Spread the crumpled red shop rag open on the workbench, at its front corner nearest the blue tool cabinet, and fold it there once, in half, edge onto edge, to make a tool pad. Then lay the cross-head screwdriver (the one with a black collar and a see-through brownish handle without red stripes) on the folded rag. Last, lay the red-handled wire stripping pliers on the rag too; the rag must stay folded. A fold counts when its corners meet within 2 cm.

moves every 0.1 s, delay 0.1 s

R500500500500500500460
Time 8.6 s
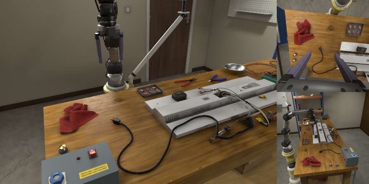C528 R468566446500600500591500542080e461521517

R496507500500495500460
R491518499500488500460
R487525498500483500473
R486527499500481500500
R486527499500481500500
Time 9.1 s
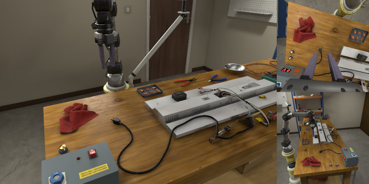C528 R464575446500600500581500558033e460521518

R487527498500482500500
R486526498500482500500
R486526499500482500500
R486526499499482500500
R487527498499482500500
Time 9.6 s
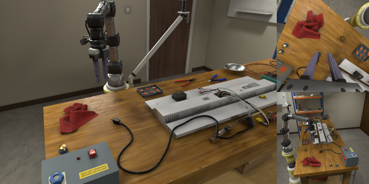C528 R456589445501600500556499583033e458521518

R486527498500482501500
R486526499500481501500
R486526499500481500500
R487526498500482500500
R487527498500482500500
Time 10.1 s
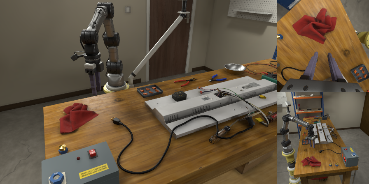C528 R448604444500600500523500597033e456523515

R486527499500482500500
R486527499500482500500
R486526498499482500500
R490519499499486500500
R496508500500494501500
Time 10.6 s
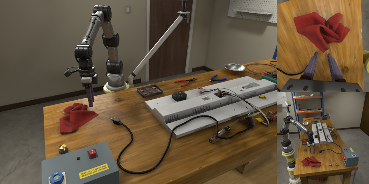C528 R441619443501600500490500599033e453526509

hold
R500499500500500500500
hold
R500500500
R501513501
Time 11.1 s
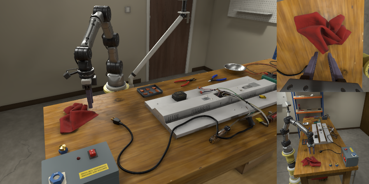C528 R440620443500600500487500599033e452526508

R501533503
R501537503
R500529501
R500516500
R500506500
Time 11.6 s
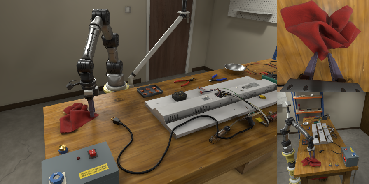C528 R441634444500600500487500599033e451529503

hold
hold
R500502501500500500495
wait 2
R500502500500500500495
hold
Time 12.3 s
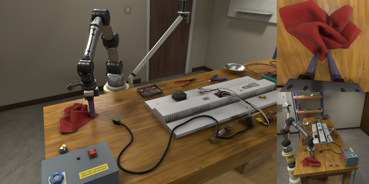C528 R441634444500600500487500599029e451530503

R500502500500500500495
hold
R501502500500500500495
hold
R500502500500500499495
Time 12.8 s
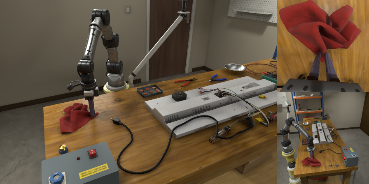C528 R441634444500600500487500599015e451530503

hold
R500502500500500500497
hold
R500503501500500500497
hold
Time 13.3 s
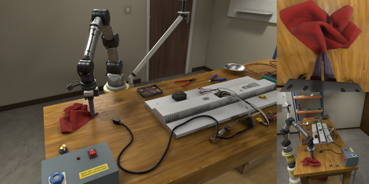C528 R441634444500600500487500599006e451530503

hold
hold
hold
R494481502499503500505
R487458502497506501500
R484447501496507501500
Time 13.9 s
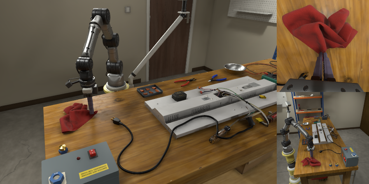C528 R439628445500600498490502599003e451529505

R484448502496507501500
R483448502496507501500
R482449502496506501500
R479451502496507501500
R475453503496507502500
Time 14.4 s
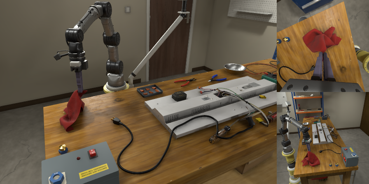C528 R429600446497599490503510599003e452522519

R469456503497507504500
R464460504498507506500
R458466505500507509500
R454470505501507511500
R451474505501507511500
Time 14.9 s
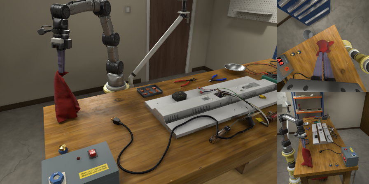C528 R410577448485598487515515598003e450520523

R448477506501507512500
R447479506501506512500
R448479506501506511500
R448480506501506511500
R448480506502506512500
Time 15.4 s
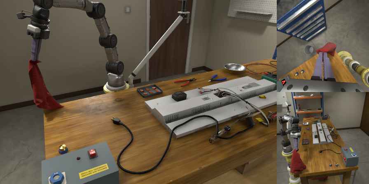C528 R381565451464593493524517596003e443522517

R448479506502507512500
R452481506501506511500
R470488504500503507500
hold
hold
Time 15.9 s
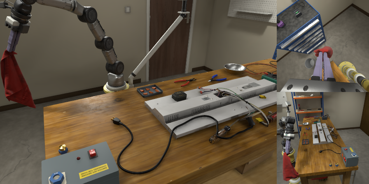C528 R359556454448586498529520594003e433527510

hold
hold
R500500500
hold
hold
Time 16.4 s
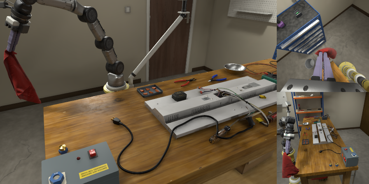C528 R359556454448585498529520594003e433527510

hold
hold
hold
hold
hold
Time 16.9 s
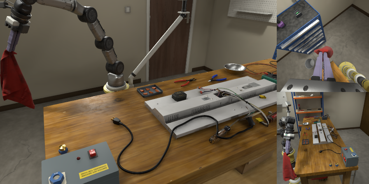C528 R359556454448586498529520594003e433527510

hold
hold
hold
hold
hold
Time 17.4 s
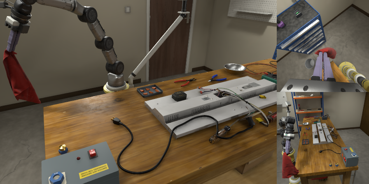C528 R359556454448586498529520594003e433527510

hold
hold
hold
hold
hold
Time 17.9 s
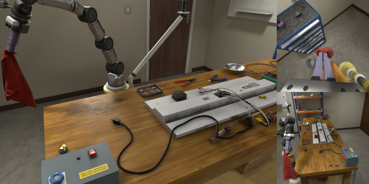C528 R359556454448586498529520594003e433527510

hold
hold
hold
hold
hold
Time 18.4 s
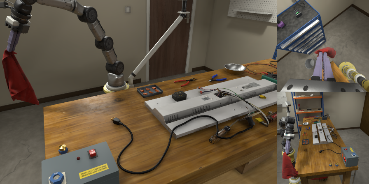C528 R359556454448586498529520594003e433527510

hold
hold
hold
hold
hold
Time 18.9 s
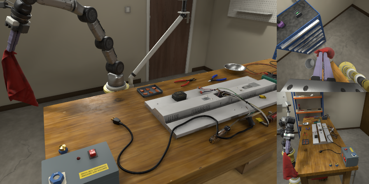C528 R359556454448586498529520594003e433527510

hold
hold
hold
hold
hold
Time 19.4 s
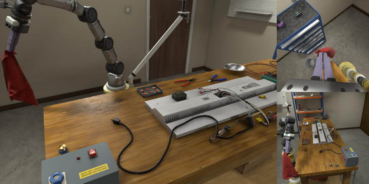C528 R359556454448586498529520594003e433527510

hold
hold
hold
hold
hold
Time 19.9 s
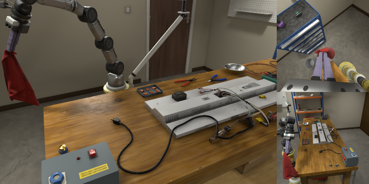C528 R359556454448586498529520594003e433527510

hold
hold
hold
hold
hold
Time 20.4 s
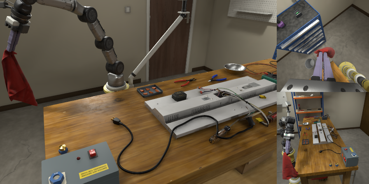C528 R359556454448586498529520594003e433527510

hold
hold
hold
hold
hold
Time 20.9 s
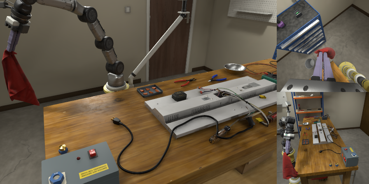C528 R359556454448586498529520594003e433527510

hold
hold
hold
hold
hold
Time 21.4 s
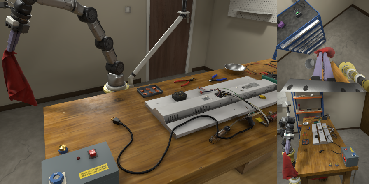C528 R359556454448586498529520594003e433527510

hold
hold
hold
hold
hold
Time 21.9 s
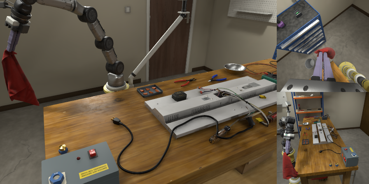C528 R359556454448586498529520594003e433527510

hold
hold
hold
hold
R506508516500506501500
R512516532499512503500
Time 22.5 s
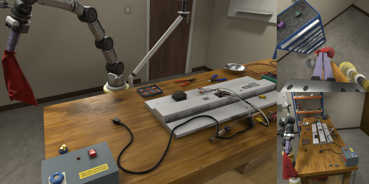C528 R359556454448586498529520594003e433527510

R515519537498514504500
R515520537499514503500
R515519537499514503500
R515520537499514503500
R517523534499514503500
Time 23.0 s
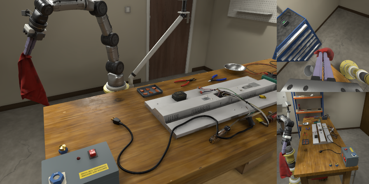C528 R366566473444582509550525583003e445520525

R520526529498514502500
R523529523496512497500
R526532517495509492500
R527535511494508490500
R528536506494508490500
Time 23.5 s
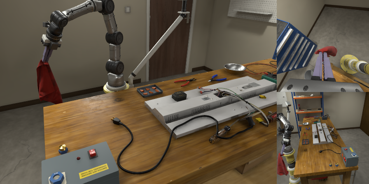C528 R378581488449584517568527568003e453519535

R528536505494507490500
R528535504494507490500
R528535504494507490500
R528535503494507490500
R528534500493508490500
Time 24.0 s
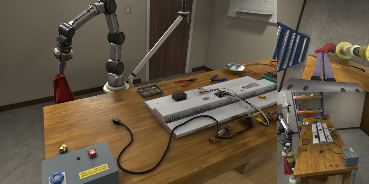C528 R394601491467594513581521555003e455520538

R526530496493508489500
R519519489495501490500
R510507482497492492500
R503495474498486494500
R498488470498484495500
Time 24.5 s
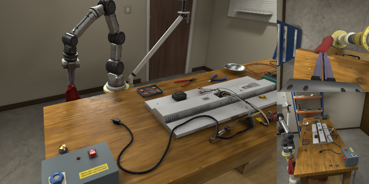C528 R405614487485599505586510550003e454520536

R494483467498483495500
R492480466499482495500
R489481467499482495500
R486484469499482496500
R484488473500482498500
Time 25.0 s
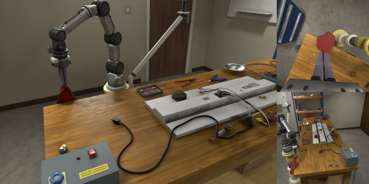C528 R402605469495600499566504575003e446521526

R483491478501482500500
R482494482502482501500
R481496485503482502500
R479498486503483503500
R478499487503483504500
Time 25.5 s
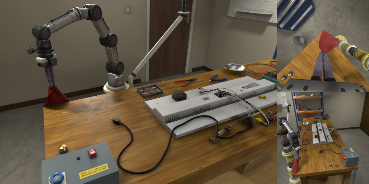C528 R392600457496600501536501593003e437525514

R479500488504482503500
R481501488504482503500
R483503488503482503500
R487504488503482503500
R492509485502483501500
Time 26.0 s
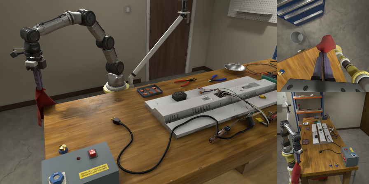C528 R381601450489599505503495600003e431531505

R499515482501484499500
R511522481500486497500
R522527480498488495500
R528528482498490495500
R530528484499491495500
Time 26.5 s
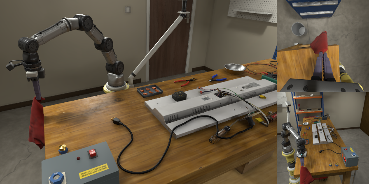C528 R384610440491600503474495596003e429535498

R532527486499490494500
R535525489498491494500
R538519497
R539514505499502499500
R540509511500505499500
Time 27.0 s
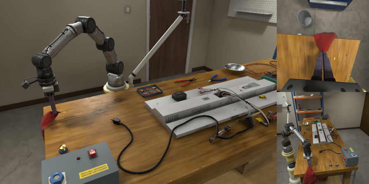C528 R402624434499600500460500591003e434536495

R538506513500504499500
R523503509
R507501504
hold
hold
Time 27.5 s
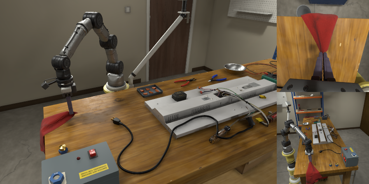C528 R417627439500600500464500593003e442532500

hold
hold
hold
hold
hold
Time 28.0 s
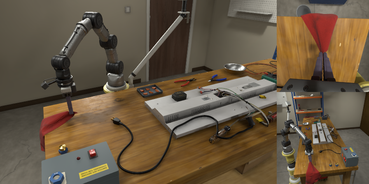C528 R417627439500600500464500593003e441532500

hold
hold
hold
hold
R498502514500494500500
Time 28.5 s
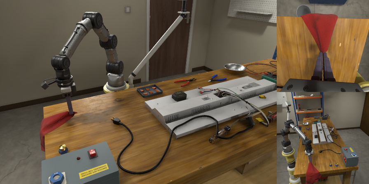C528 R417627439500600500464500593003e441532500

R496504527500486500500
R496504532500483500500
R498504532501484500500
R503503531501487500500
R508504531500490500500
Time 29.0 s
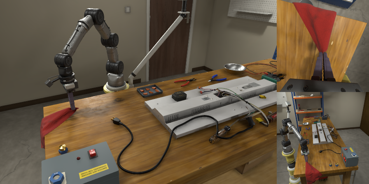C528 R416629452500600500444500583003e442529509

R514503530500494500500
R519502528
R522502526
R524502526
R524502526
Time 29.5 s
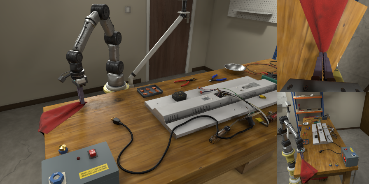C528 R424631468500600500436500577003e449524521

R524502526
R524502526e512493522
R523502523
R514501514
R504500505
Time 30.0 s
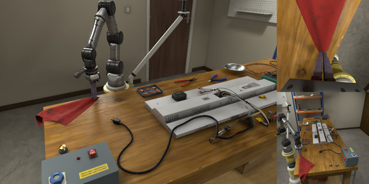C528 R437632482500600500437500577003e456521534

hold
hold
hold
hold
hold
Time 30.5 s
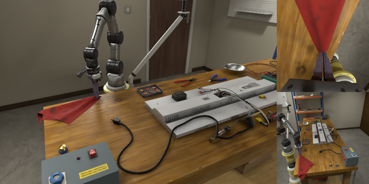C528 R438632483500600500437500577003e456521535

hold
hold
R500498500500500500529
R500496500
R500495499
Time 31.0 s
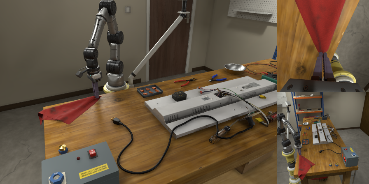C528 R438631483500600500437500577010e456521535

R500496500
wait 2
R500500500
hold
R500496500500501500500
R500480499500507500500
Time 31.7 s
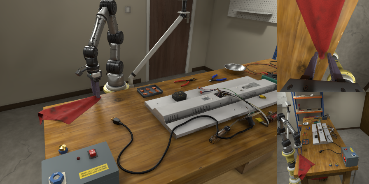C528 R438630483500600500437500577032e456521536

R499465497500514500500
R497470493500518500500
R494483488500518500500
R493493484500518500500
R492498483500518500500
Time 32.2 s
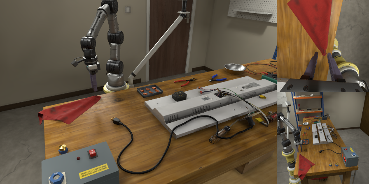C528 R437617480500600500458500591032e458520541

R491502482500517500500
R491503481500517500500
R491502480500518500500
R491502480500518500500
R491503480500518500500
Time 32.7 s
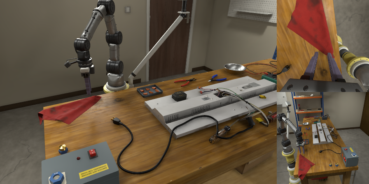C528 R432618470500600500491500600032e454520530

R491503480500517500500
R491502481500517500500
R491502481500518501500
R491502481500518501500
R491503480499517500500
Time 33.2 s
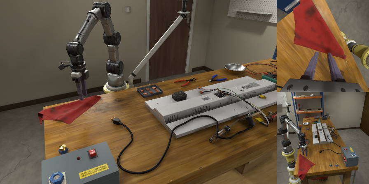C528 R427619459500600500525500597032e450523519

R491503480499517500500
R491502481500518500500
R491502481500518500500
R491503480500517500500
R491503480500517500500
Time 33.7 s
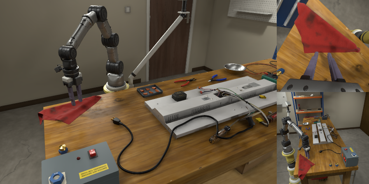C528 R422620448500600500556500583032e446526509

R490502481500518500500
R491502481500518500500
R491503481499517500500
R491503480499517500500
R491502482500517500500
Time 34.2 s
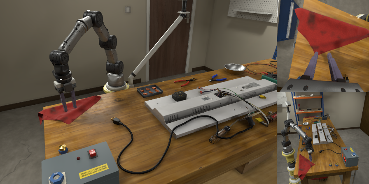C528 R417622437500600500580500560032e442531500

R495501489500510501500
R498500496500503501500
hold
hold
R501516500500505500497
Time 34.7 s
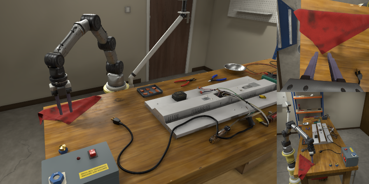C528 R414622432500600500589500546032e440534495

R502531500500510500500
R502531500500508500500
R501521500
R500511500
R500504500
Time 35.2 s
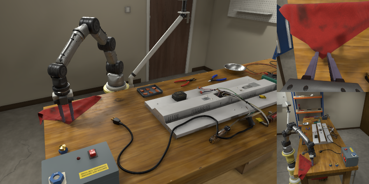C528 R415634432500600500593500537029e439537492

hold
hold
R500502500500500500495
hold
R500502500500500500495
hold
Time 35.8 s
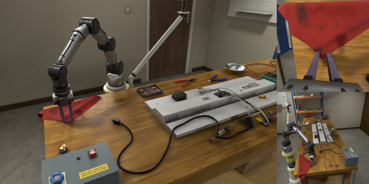C528 R415634432500600500593500536020e439538492

R500502501500500500495
hold
R500502501500500499495
hold
R500502500501500500497
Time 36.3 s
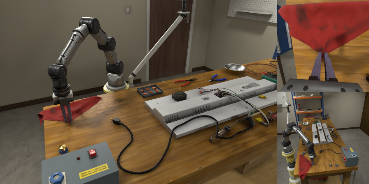C528 R415634432500600499593500536009e439537492

hold
R501502501500499500497
hold
hold
R500502500500500500505
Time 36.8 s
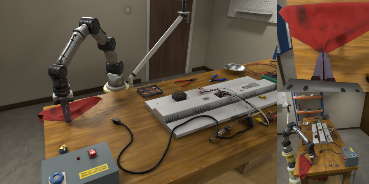C528 R415634432500600500593500537002e439537492

hold
hold
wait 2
R510486505500493500500
R521471510501485500500
R524463511500482500500
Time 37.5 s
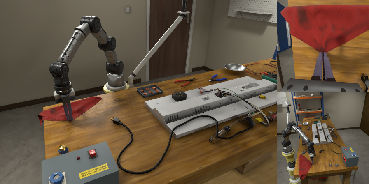C528 R418630433500600499590501544003e440536493

R524463511500482499500
R527466510500482499500
R531471510501482500500
R536478509501486500500
R539485508500490500500
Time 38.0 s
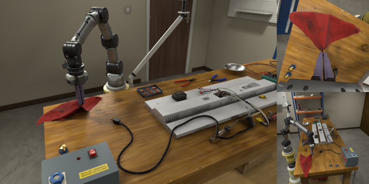C528 R434612439500600500570500571003e449527505

R542492507500492500500
R544498506500493499500
R544504504500494499500
R543508503500494499500
R540512501500495499500
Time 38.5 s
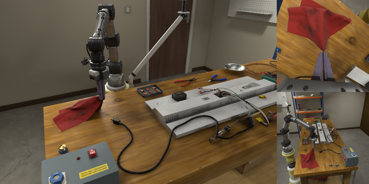C528 R457611442500600500560500580003e457524511

R537516499
R535519497500498500500
R532519496500498500500
R519512498
R506504500
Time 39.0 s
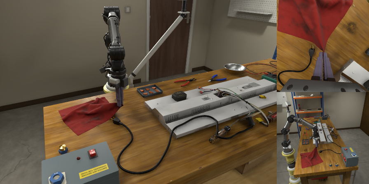C528 R476620441499600500555500583003e465527507

hold
hold
hold
R507505505500493500500
R515510511500486500500
R518512514500485500500
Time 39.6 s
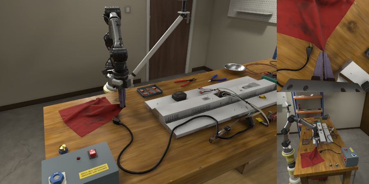C528 R479621443500600500549500587003e465527507

R517513513500485500500
R514514513500486500500
R512514512500487500500
R512514511500488499500
R510514511500489499500
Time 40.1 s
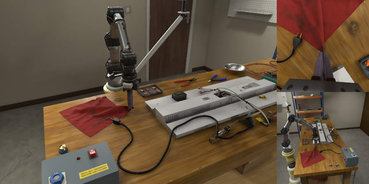C528 R487629450500600500524500597003e469527509

R506508507500493500500
hold
hold
hold
R500498500500500500537
R500496500
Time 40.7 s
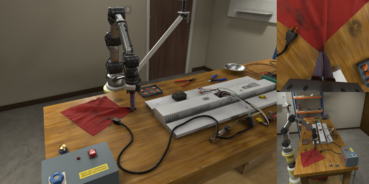C528 R489632452500600500516500599003e470528509

R500495499
R500496500
R500498500
hold
hold
R498479500
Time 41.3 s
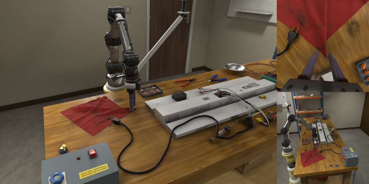C528 R489630452500600500516500599040e470527510

R492461501500502500509
R477470503500507500500
R462489505500513500514
R455500506500515500500
R452504506500515500508
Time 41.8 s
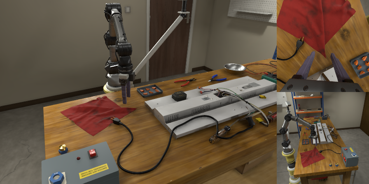C528 R480618453500600500526500596056e465523517

R451505507501515500500
R451504506500515501508
R451504506500515501500
R451504506500516501508
R452505506500516501500
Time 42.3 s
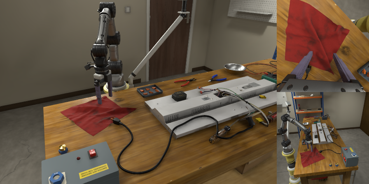C528 R453620457501600500553500585072e457523521

R455505506500514501500
R472503504500508501500
hold
hold
hold
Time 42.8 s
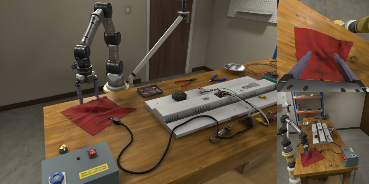C528 R435622459500600500569500573080e452523520

R500500500
R498500498500501500500
R488504488500506500500
R478508477500512500500
R476511475501514500500
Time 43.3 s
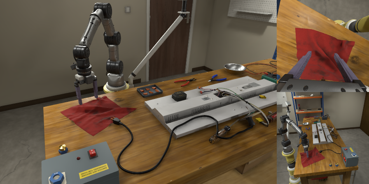C528 R433623457500600500571501570080e451524518

R479513479500512500500
R487515487499507500500
R495516494
R498517498
R498516501500501500500
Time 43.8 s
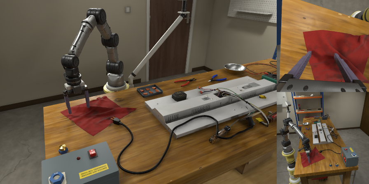C528 R424630448500600500582500557080e445529506

R495510507500505500500
R490503512500509500500
R488502513500512500500
R488502512500515500500
R488502511501516500500
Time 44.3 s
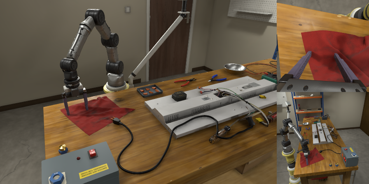C528 R420634451500600499589500546080e443530507

R489502510501515500500
R494502507501510500500
hold
hold
hold
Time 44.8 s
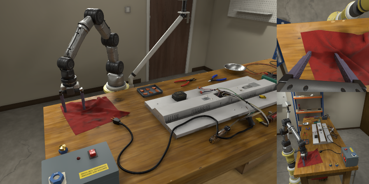C528 R416634455500600500596500526080e442529508

R503481503
R507462507500501500490
R516467515500508501488
R527485525500515500485
R533496531500517500500
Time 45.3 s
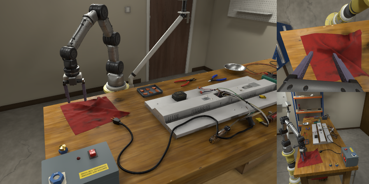C528 R421623460500600500598500518061e446525516

R535499533500518500488
R535500534500518499500
R535500534500518499488
R536500534501518499500
R533500532501517499500
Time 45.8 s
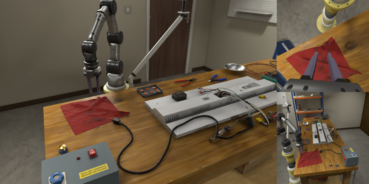C528 R440622479500600499599500484032e457521536

R520500520501510500500
hold
R501500500500501499500
hold
hold
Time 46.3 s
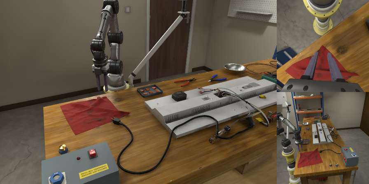C528 R448622486500600500596500471032e459521546

R504516495500499500481
R508531491
R506530494
R502521499
R503511508
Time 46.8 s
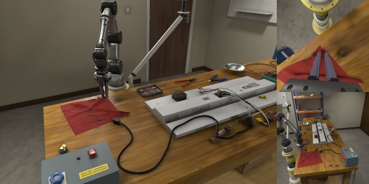C528 R450633483500600500596500472013e458522538

R505503515500498500500
R507502520
R507502522501498500500e502497516
R507502522501497500500
R506502520
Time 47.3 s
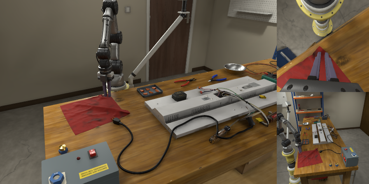C528 R453634491500600499597500475013e459521543

R504502513
R501502506
R500502503
hold
R500501502
R500495502
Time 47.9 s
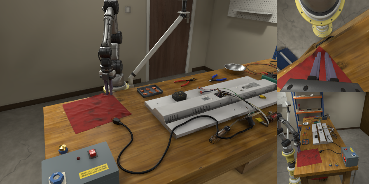C528 R454634496500600500597500476013e459521548

R500488501500499500517
R498481500
R497479500
R498486501
hold
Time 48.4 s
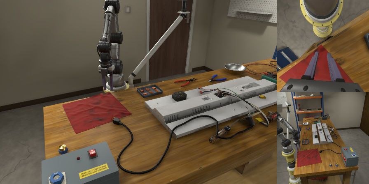C528 R453626496500600499597500477030e460521555

hold
hold
R500501498496505503496
R501502497491510506500
R502503498489512508500
R501503498489512508500e490509521
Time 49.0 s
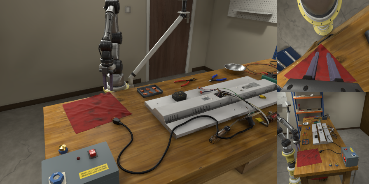C528 R453627496495600493595503470026e459522559

R501502498489512507500
R502501498489512507500
R502501499489511507500e482509506
R501502498489512507500e481512502
R501502498489512507500
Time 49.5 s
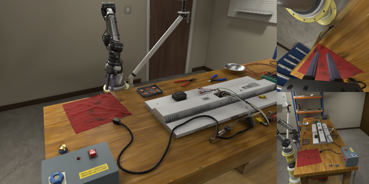C528 R454628495477594476586508449026e451526567

R501501499489512507500
R501501499489512507500
R500501499489512507500
R500501499489512507500
R500501499489512507500
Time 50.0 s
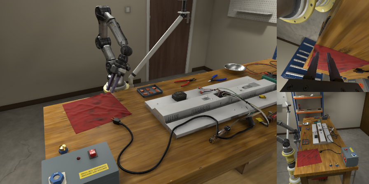C528 R455628494457583464571506430026e444530559

R500502499490512506500
R500504500491511506500
R501510501494506504500
R502515500
R501511500
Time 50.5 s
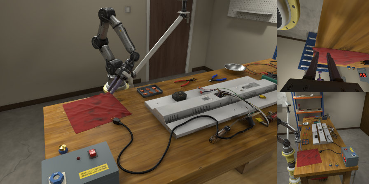C528 R455631494441570460556500417026e453532547

hold
R500503500
hold
R500503501501500499495
hold
R500503501501500499495
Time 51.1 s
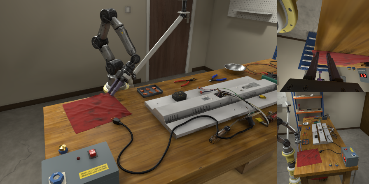C528 R455633493441570460556500417021e455533546

hold
R500503501501500499495
hold
R500503500501500499497
hold
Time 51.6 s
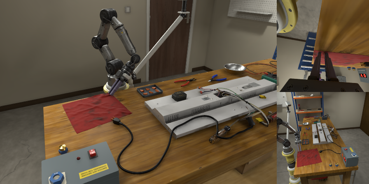C528 R455633494441570460556500417012e454533546

R499503501501500500497
hold
R499503501501500500497
hold
hold
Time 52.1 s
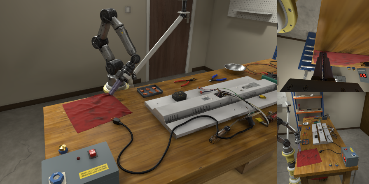C528 R455633493441570460556500417002e455533546

R499503501501500499505
hold
hold
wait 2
R491491497506502494500
R483480492511503489500
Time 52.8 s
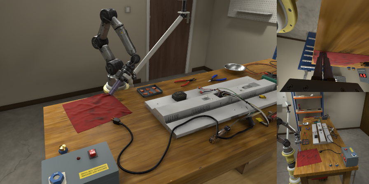C528 R455633493441570460556500417002e455533546

R481476489511502488500
R481479489511502489500
R481483489511502488500
R481488489512502487500
R481492489512502487500
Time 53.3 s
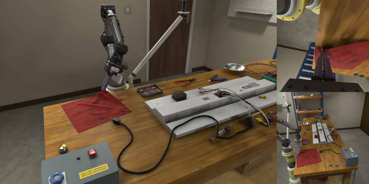C528 R446622488458589480553505415002e453527559

R480494488512502488500
R480495488512502487500
R480496488513502487500
R480497488513502487500
R480498488513502487500
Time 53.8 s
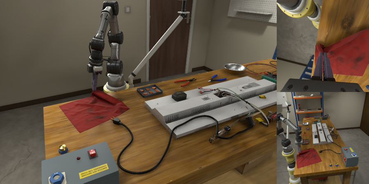C528 R435619481483598503551512415002e458523542

R480500488513502487500
R481502488513502487500
R481503488513503487500
R481504487512503487500
R481504487512502486500
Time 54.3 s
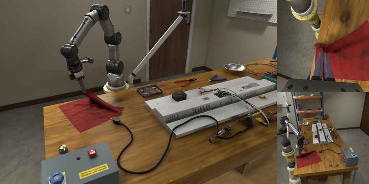C528 R424619475510596528551519416002e446526516

R481505488513502486500
R481506487513503487500
R482508487512503488500
R484510489511502488500
R485512490510502489500
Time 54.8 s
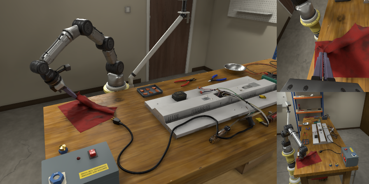C528 R413622467535581548553525419002e427542493

R485514489510502490500
R486516489510502490500
R489513493507501492500
R495506497
hold
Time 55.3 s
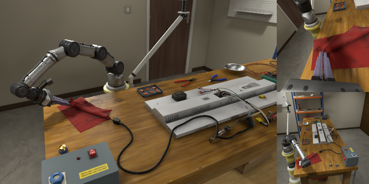C528 R406629462551563559555529422002e413563480

hold
hold
hold
R498501499497494496500
R496501498494489492500
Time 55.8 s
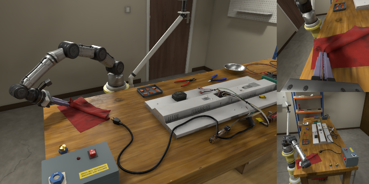C528 R405629462551562560557528423002e413563479

R495501498493487491500
R495501498493486490500
R496501498493486490500e499501494
R496502498493486491500e500499494
R495502498493486491500e500501495
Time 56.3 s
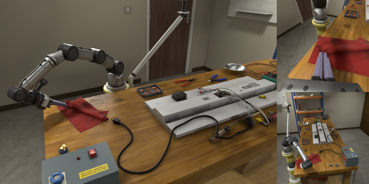C528 R403630460546562564578506438002e413565477

R495501498493486490500e500502496
R495501498493487490500
R495502498493488491500
R497501499495492495500
hold
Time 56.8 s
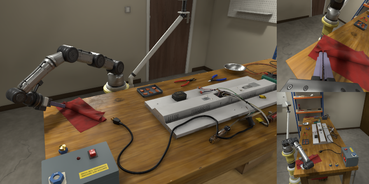C528 R400631459541563566590484459002e413566475

hold
hold
R500500500500500500518
hold
hold
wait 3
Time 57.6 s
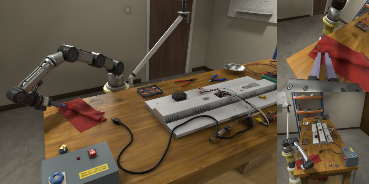C528 R400631459540563566590484460019e413566475

hold
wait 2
R497496493494502504500
R494493487488503508500
R498490487486504509500
R505489490487506510500
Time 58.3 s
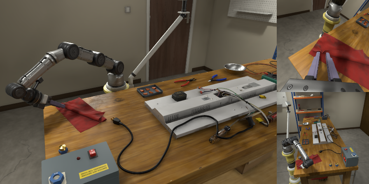C528 R399629457538571559590486460020e414562477

R510487491487506511500
R513487492487506510500
R514487494487506510500
R515489494487506511500
R517490495487506511500
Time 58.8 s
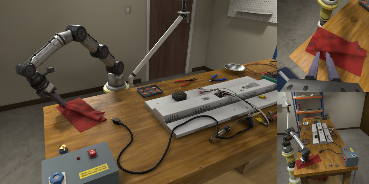C528 R404623452527590535588492452020e424543488

R519492496488505511500
R522496497488505511500
R526499498488505511500
R527500499488505512500
R527501500488506512500
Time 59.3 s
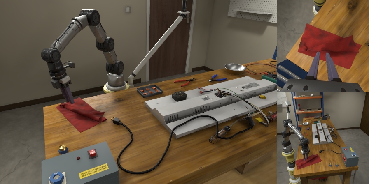C528 R416619450509599511583499444020e439528503

R527500500488506511500
R528500500488505511500
R528500499488505512500
R527501500489506512500
R527500500488506511500e516493517
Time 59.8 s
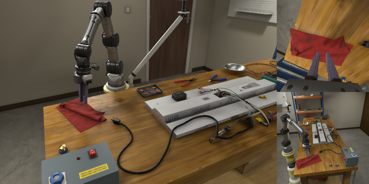C528 R431620450485598488577504436020e453521519

R527500501488505511500
R527500501488506511500
R526500501488506511500
R523505501488506511500
R519509500488506511500
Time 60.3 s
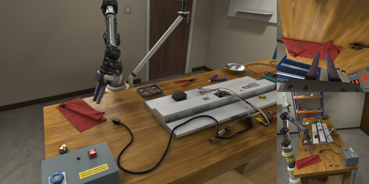C528 R446620450462587469569504428020e461519525

R515512499487505511500
R512514499487504510500
R507509500491503506500
hold
hold
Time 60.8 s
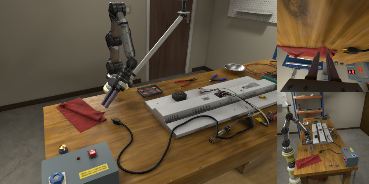C528 R454626450444570456562501422020e471523517

hold
hold
hold
R495504495500495499503
R490509491500490499500
R490511492500489500500
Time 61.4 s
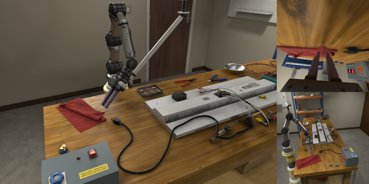C528 R453626449446571454564500423023e470523517

R493512494500491500500
R496513497500495500500
R499513500
R501508501
hold
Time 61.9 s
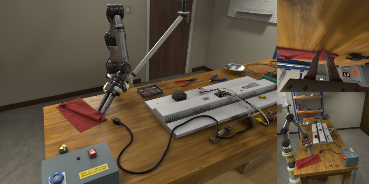C528 R450633447452571448574500432023e468525513

R500503501501500499500
hold
hold
R501503501501500499495
hold
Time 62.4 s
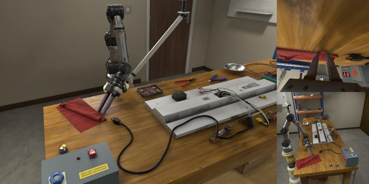C528 R450633447452570447574500432023e468525513

R500503501501500500495
R500503501501500500495
R500503501501500499495
R500503501500500499496
R500503501500500500497
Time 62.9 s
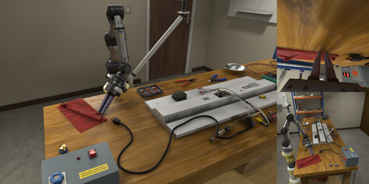C528 R450633447452571448574500433012e468525513

R500503501501500500497
hold
R501503500501500499497
hold
R500503501
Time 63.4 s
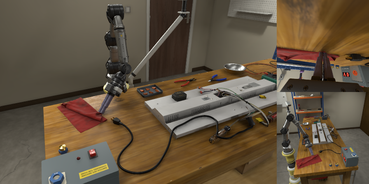C528 R450633447452571447574500433002e468525513

R500503501
hold
R500503501501500500505
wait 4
R496501500506503494500
R492498500511507489500
R491495499512508488500
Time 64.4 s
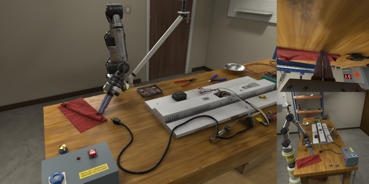C528 R449633447455576453572500430002e467524514

R492494498512507488500
R492493498511507488500
R492493498511507488500
R494494498512507487500
R495495497512507487500
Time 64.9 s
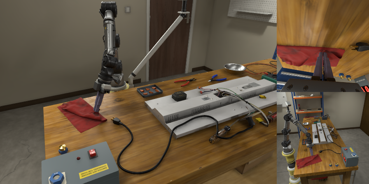C528 R444629446470593477561500421002e461522514

R495495496511507488500
R496494494511507487500
R496494492511507487500
R496495490510508487500
R496496488510508487500
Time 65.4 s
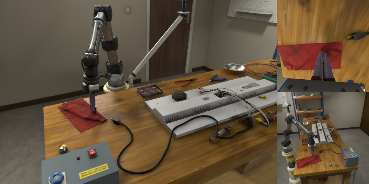C528 R441626442493600501550504413002e454525505

R497496488509508488500
R498497492506505493500
hold
hold
hold
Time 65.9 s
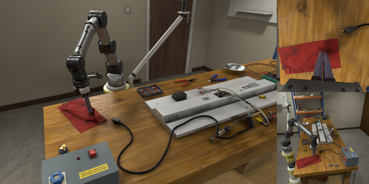C528 R440624438508599512543507410002e449531495

R499500495504504494500
R497498489508507489500
R496498487509508486500
R497499487509508486500
R497499488508507485500
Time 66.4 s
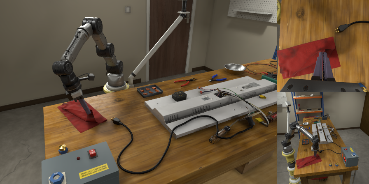C528 R439624434525594521535511407002e443537487

R496499489507507485500
R496500489507507485500
R497501489507507485500
R496501489507508484500
R496501488507508484500
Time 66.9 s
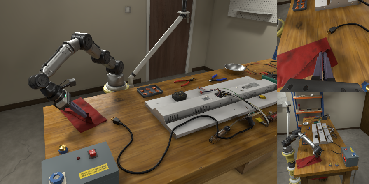C528 R437624427554579528526516405002e431552475

R496504487506506485500
R496507486505506485500
R495512486504505484500
R496514487502504485500
R498510492
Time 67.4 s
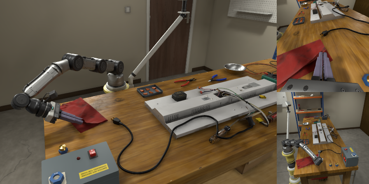C528 R434628420578557528521518404002e420574466

R499504497500501498500
hold
hold
hold
R500501500500500500513
hold
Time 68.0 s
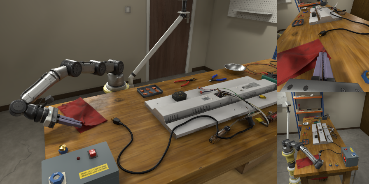C528 R434629418581553527520518404002e417581465

R500502500
R499502498499500501500
R492500494495499506500
R485498490490499511500
R484495488488499514500
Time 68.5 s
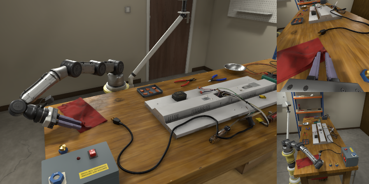C528 R433630417578557525520515403015e417581465

R486491488487498514500
R492480485487497514500
R497472485488497513500
R500480490492498508500
R500493497
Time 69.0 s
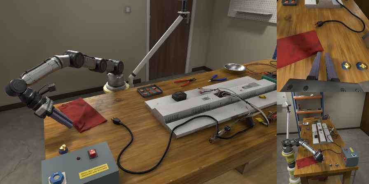C528 R427622410560579512523497403015e421569468

hold
hold
R522495499497498502504
R544490499495497503508
R551487499494497504500
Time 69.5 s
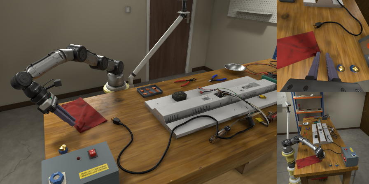C528 R434618409557582509525493404023e425564469

R550489499493497504504
R550489499493497504500
R550490498494497504503
R551491497494497504500
R551493496493497504500
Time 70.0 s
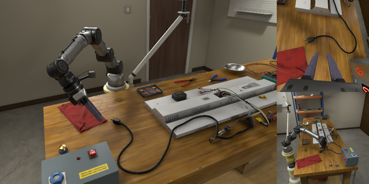C528 R461612408549587502532484407030e443546477

R551495496493497504500
R551496495493497504500
R551497494494497504500
R551499494494497504504
R552500493493497504500
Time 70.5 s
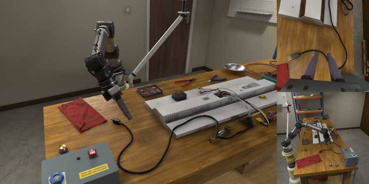C528 R490610405542590493539475411030e459540481

R551500493493497504504
R551501493493497504500
R552501493494497503500
R552500494494497503500
R551499493493497504500
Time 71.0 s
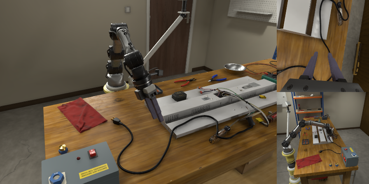C528 R519611401536592484546468417035e475542481

R551500493493497504503
R551502494493497504500
R551505495493497504500
R551509496493497503500
R549514498493497503500
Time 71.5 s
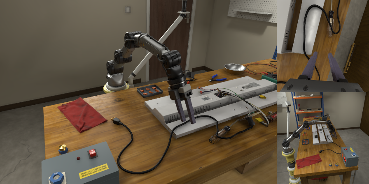C528 R547612398529592474554462425038e492552479

R545516499494497504500
R528511500
R509504500499499500500
hold
hold
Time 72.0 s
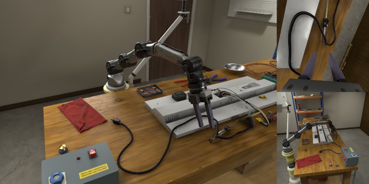C528 R563617398526591469558459430038e505563477

R503512495
R508525491499500500500
R510531490
R512527492
R513521498
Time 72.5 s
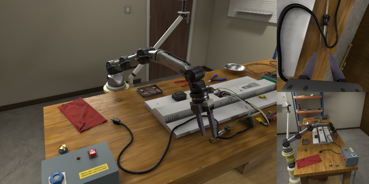C528 R566627394526591468558459430038e507569474

R513511504
R508503504
hold
R501501501500500499500
hold
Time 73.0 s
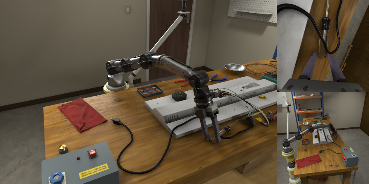C528 R570632395527591468558458430038e510575474

R500501500
R500501500500500500491
hold
R500501501
hold
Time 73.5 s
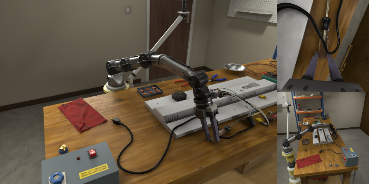C528 R570632395527591468558458430029e510574474

hold
hold
R500499500500500500471
hold
R500500500
hold
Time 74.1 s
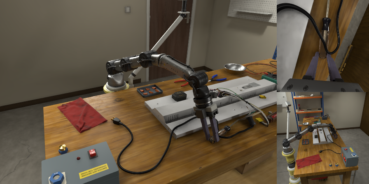C528 R570632396527591468558458430026e510574474

hold
hold
R493498494
R485497488500501500500
R478498484499502499500
R474499483498502499500
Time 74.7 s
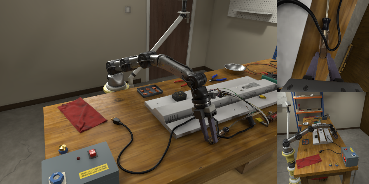C528 R567631393527591468558458430026e508574473

R471499482497503499500
R471499481497503499500
R471498482497503499500
R471497482498503499500
R469493482498502499500
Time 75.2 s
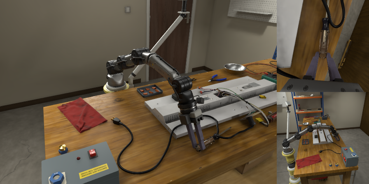C528 R552631383527589462553453429026e499568470

R465490481
R462486484
R461484489501501500500
R460482498503507500500
R462482506504512500500
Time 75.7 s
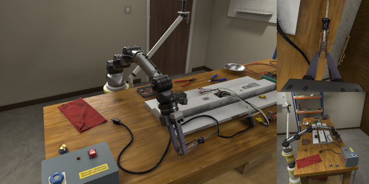C528 R532625374527588460551452429026e489565467

R477489506503508501500
R492497502502503501500
hold
hold
hold
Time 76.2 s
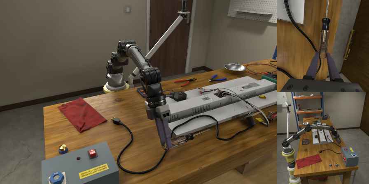C528 R521620376521590461543456421026e484559469

hold
R482491510503507500500
R464482521505515500500
R458478525506518500500
R458483525507518501500
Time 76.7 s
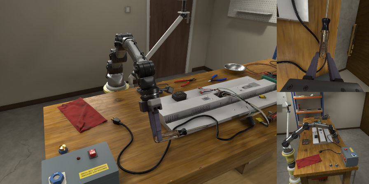C528 R511615382516591463531460414026e481552473

R458485526507517502500
R457488527506517501500
R456491529505516500500
R455495530503514500500
R456498531502513500500
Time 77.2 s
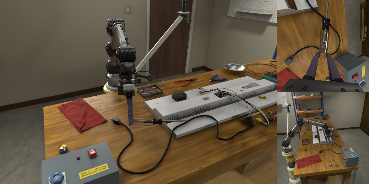C528 R487608397504595469502469405026e471538485

R456501532502513500500
R456503533502513500500
R456504533502513500500
R456504532502513500500
R456504532502513500500
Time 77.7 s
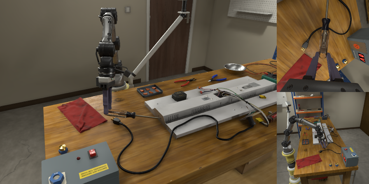C528 R463610415497596472478472407026e462528500

R456504533502513500500
R456504533502513500500
R456504533501513500500
R456504532501513500500
R456504532502513500500
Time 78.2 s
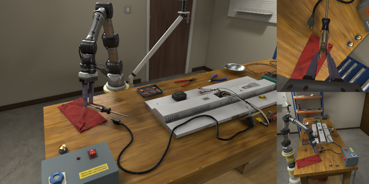C528 R438612433491597476455475414026e455523513

R456503533502513500500
R456503533502513500500
R456504533502513500500
R457504533502513500500
R459507531501512500500
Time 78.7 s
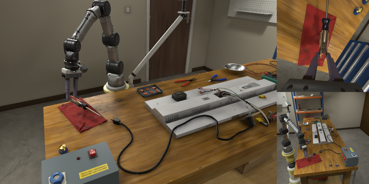C528 R414615452486598483435478428026e450521521

R467520524501510500500
R478534516501507500500
R489535508
R497527502
R501515500
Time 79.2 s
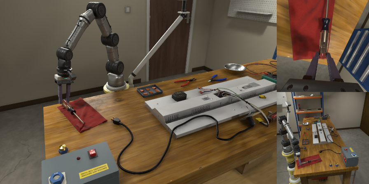C528 R401628461485598486426479437026e443523519

R501505500500500500500
hold
hold
R500500500500500500516
hold
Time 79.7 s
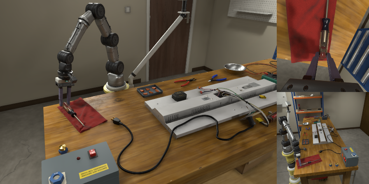C528 R401631461484598486426479437027e442524518

R500499500
hold
R500499499
hold
hold
hold
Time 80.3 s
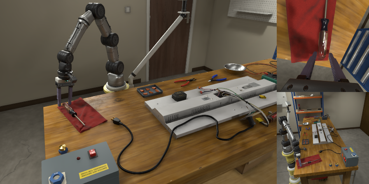C528 R401630461484598486426479437042e442523518

R501477500
R504455501500499500504
R518456505501496500500
R534470509502493500507
R544483511503490500500
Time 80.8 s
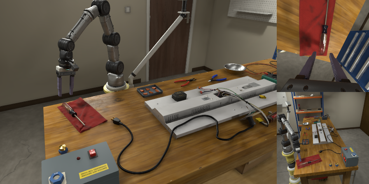C528 R407614463485598486428479433051e448520526

R550493512503489499504
R552497513503489499500
R553498514503489499505
R553498513502489499500
R553498513502489499505
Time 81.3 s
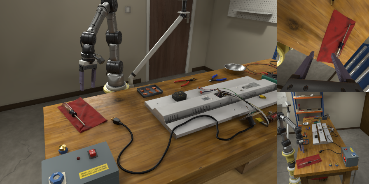C528 R435611470487598488444483419060e458518540

R553497513503488499500
R553497513503488498505
R553498514503489498500
R553498514503489499505
R552499515503489499500
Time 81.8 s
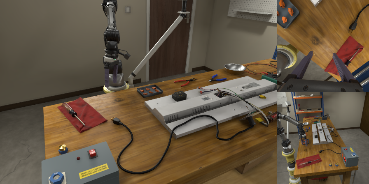C528 R463609477490599490463487408075e458518549

R552500517503489498504
R552501518503488498500
R552501519503488499500
R551502521503489499500
R551503522502489498500
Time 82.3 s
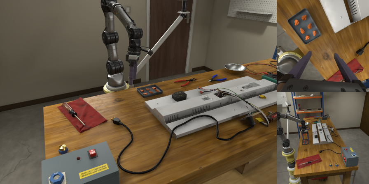C528 R492609487493599493484492402079e456518546

R550505523502489498500
R549505524502489498500
R549506526502489498500
R549506527502488498500
R547507528502488499500
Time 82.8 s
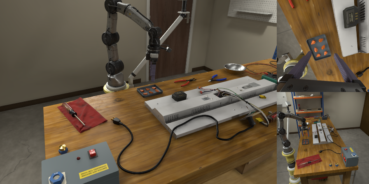C528 R518611501496600495505495400079e463518540

R547508528502489499500
R547509529502489498500
R547508529502489498500
R547508529502489498500
R546508529502489499500
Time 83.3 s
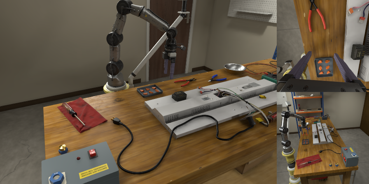C528 R543615516498600497527497404079e479521536

R546508529502489499500
R546508529502489498500
R546508529502489498500
R542507527501489499500
R526504517501493499500
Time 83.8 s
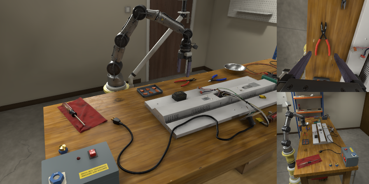C528 R569619533500600499547500412079e500528539

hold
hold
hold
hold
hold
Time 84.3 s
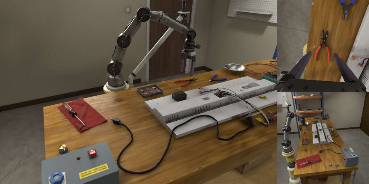C528 R573620535501600500550500414079e505530540

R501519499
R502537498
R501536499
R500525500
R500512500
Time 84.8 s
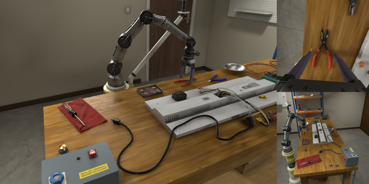C528 R573632535500600500550500413079e509534539

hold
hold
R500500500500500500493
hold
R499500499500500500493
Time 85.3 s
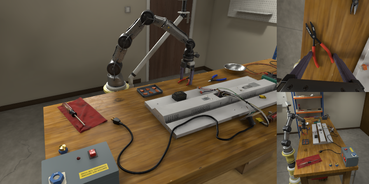C528 R573634535501600500550500414074e510534539

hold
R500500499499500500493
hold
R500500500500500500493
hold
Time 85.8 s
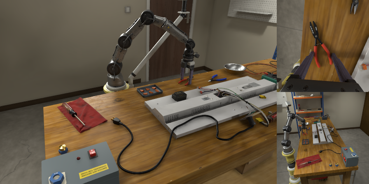C528 R573634535501600500550499414057e510534539

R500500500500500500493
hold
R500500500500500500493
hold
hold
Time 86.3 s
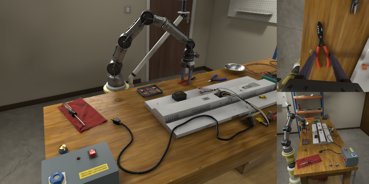C528 R573634535501600500551500414048e510534539

hold
R500500500500500500493
R500500500500500500504
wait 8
R500477500
R498455498500501500500
R487453491500505500500
R474464483500509500500
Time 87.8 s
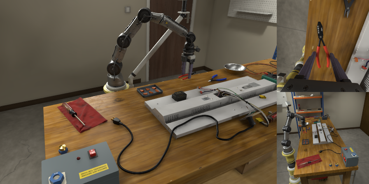C528 R572622534501600500549500413048e506531539

R464478476500511500500
R460490474500512501500
R474497483500508501500
hold
hold
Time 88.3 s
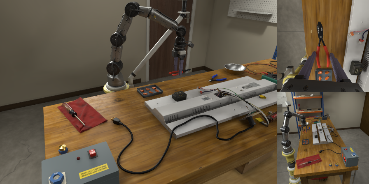C528 R556614524501600500533500406048e490524537

R500500500
R497500498500501500500
R481498487500506500500
R464497476500511500500
R457496471500514500500
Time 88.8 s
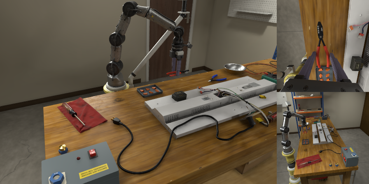C528 R550613520500600500527500404048e487523536

R456496470499514500500
R456496470499514500500
R455497470500514501500
R455497470500514501500
R456497470499514501500
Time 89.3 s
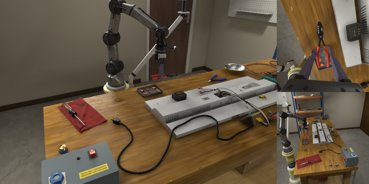C528 R526612503501600500501500400048e469519537

R456498470499514501500
R455499470500514501500
R455500470500514500500
R455501471499514500500
R455503471499515501500
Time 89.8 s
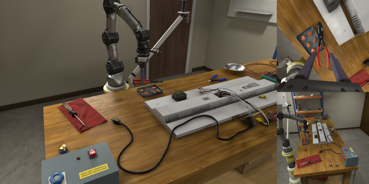C528 R501611487501600500474501404048e461519540

R455504470499515501500
R454505471500515501500
R454506471500515501500
R455507471500515501500
R455508471499515501500
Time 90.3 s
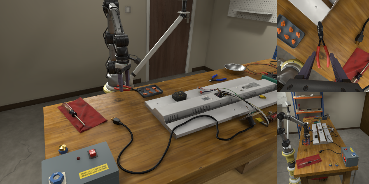C528 R476614472501600500447501415048e460519536

R454508471499516501500
R454508471500516501500
R454508471500515501500
R454508471500515501500
R455509471500515501500
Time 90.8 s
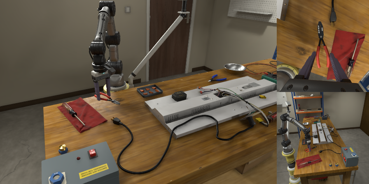C528 R451619456501600500424501435048e457521522

R457511472499514501500
R468517480499511501500
R482523488500506501500
R493525494
R498524498
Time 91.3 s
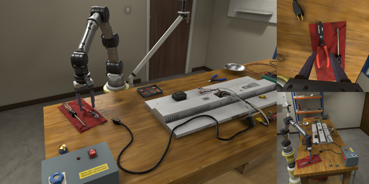C528 R434628446500600500413500451048e450527507

R500515500
hold
hold
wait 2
R500500500500500500523
hold
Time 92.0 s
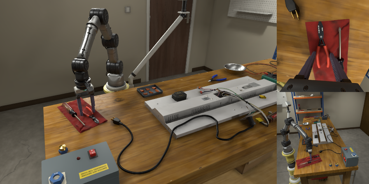C528 R434633446500600500413499450048e449529504

hold
hold
R500493500
R501482500
R502472500500500500503
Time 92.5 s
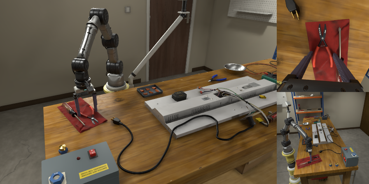C528 R434632446500600500413499450071e449528505

R503465501
R504459502500500499503
R505457503
R505456503500500500503
R505456502
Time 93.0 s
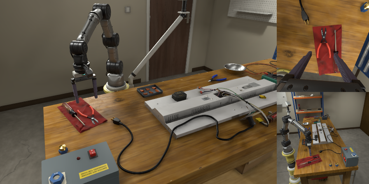C528 R436612447500600499413500450077e452523514

R504466502
R502485501
hold
hold
hold
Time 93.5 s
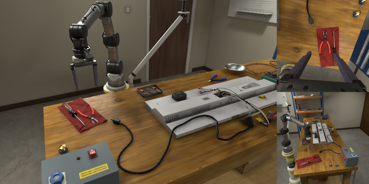C528 R438598448500600499413500450080e453521518

hold
hold
hold
hold
hold
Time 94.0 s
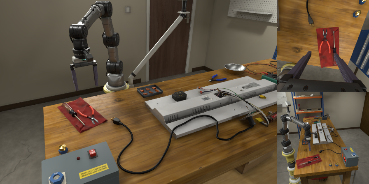C528 R438598447500600499413500450080e453521518

hold
hold
hold
hold
hold
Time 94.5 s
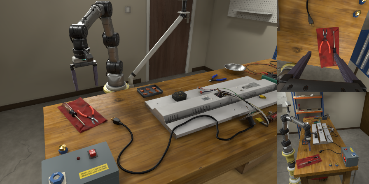C528 R438598447500600499413500450080e453521518

done
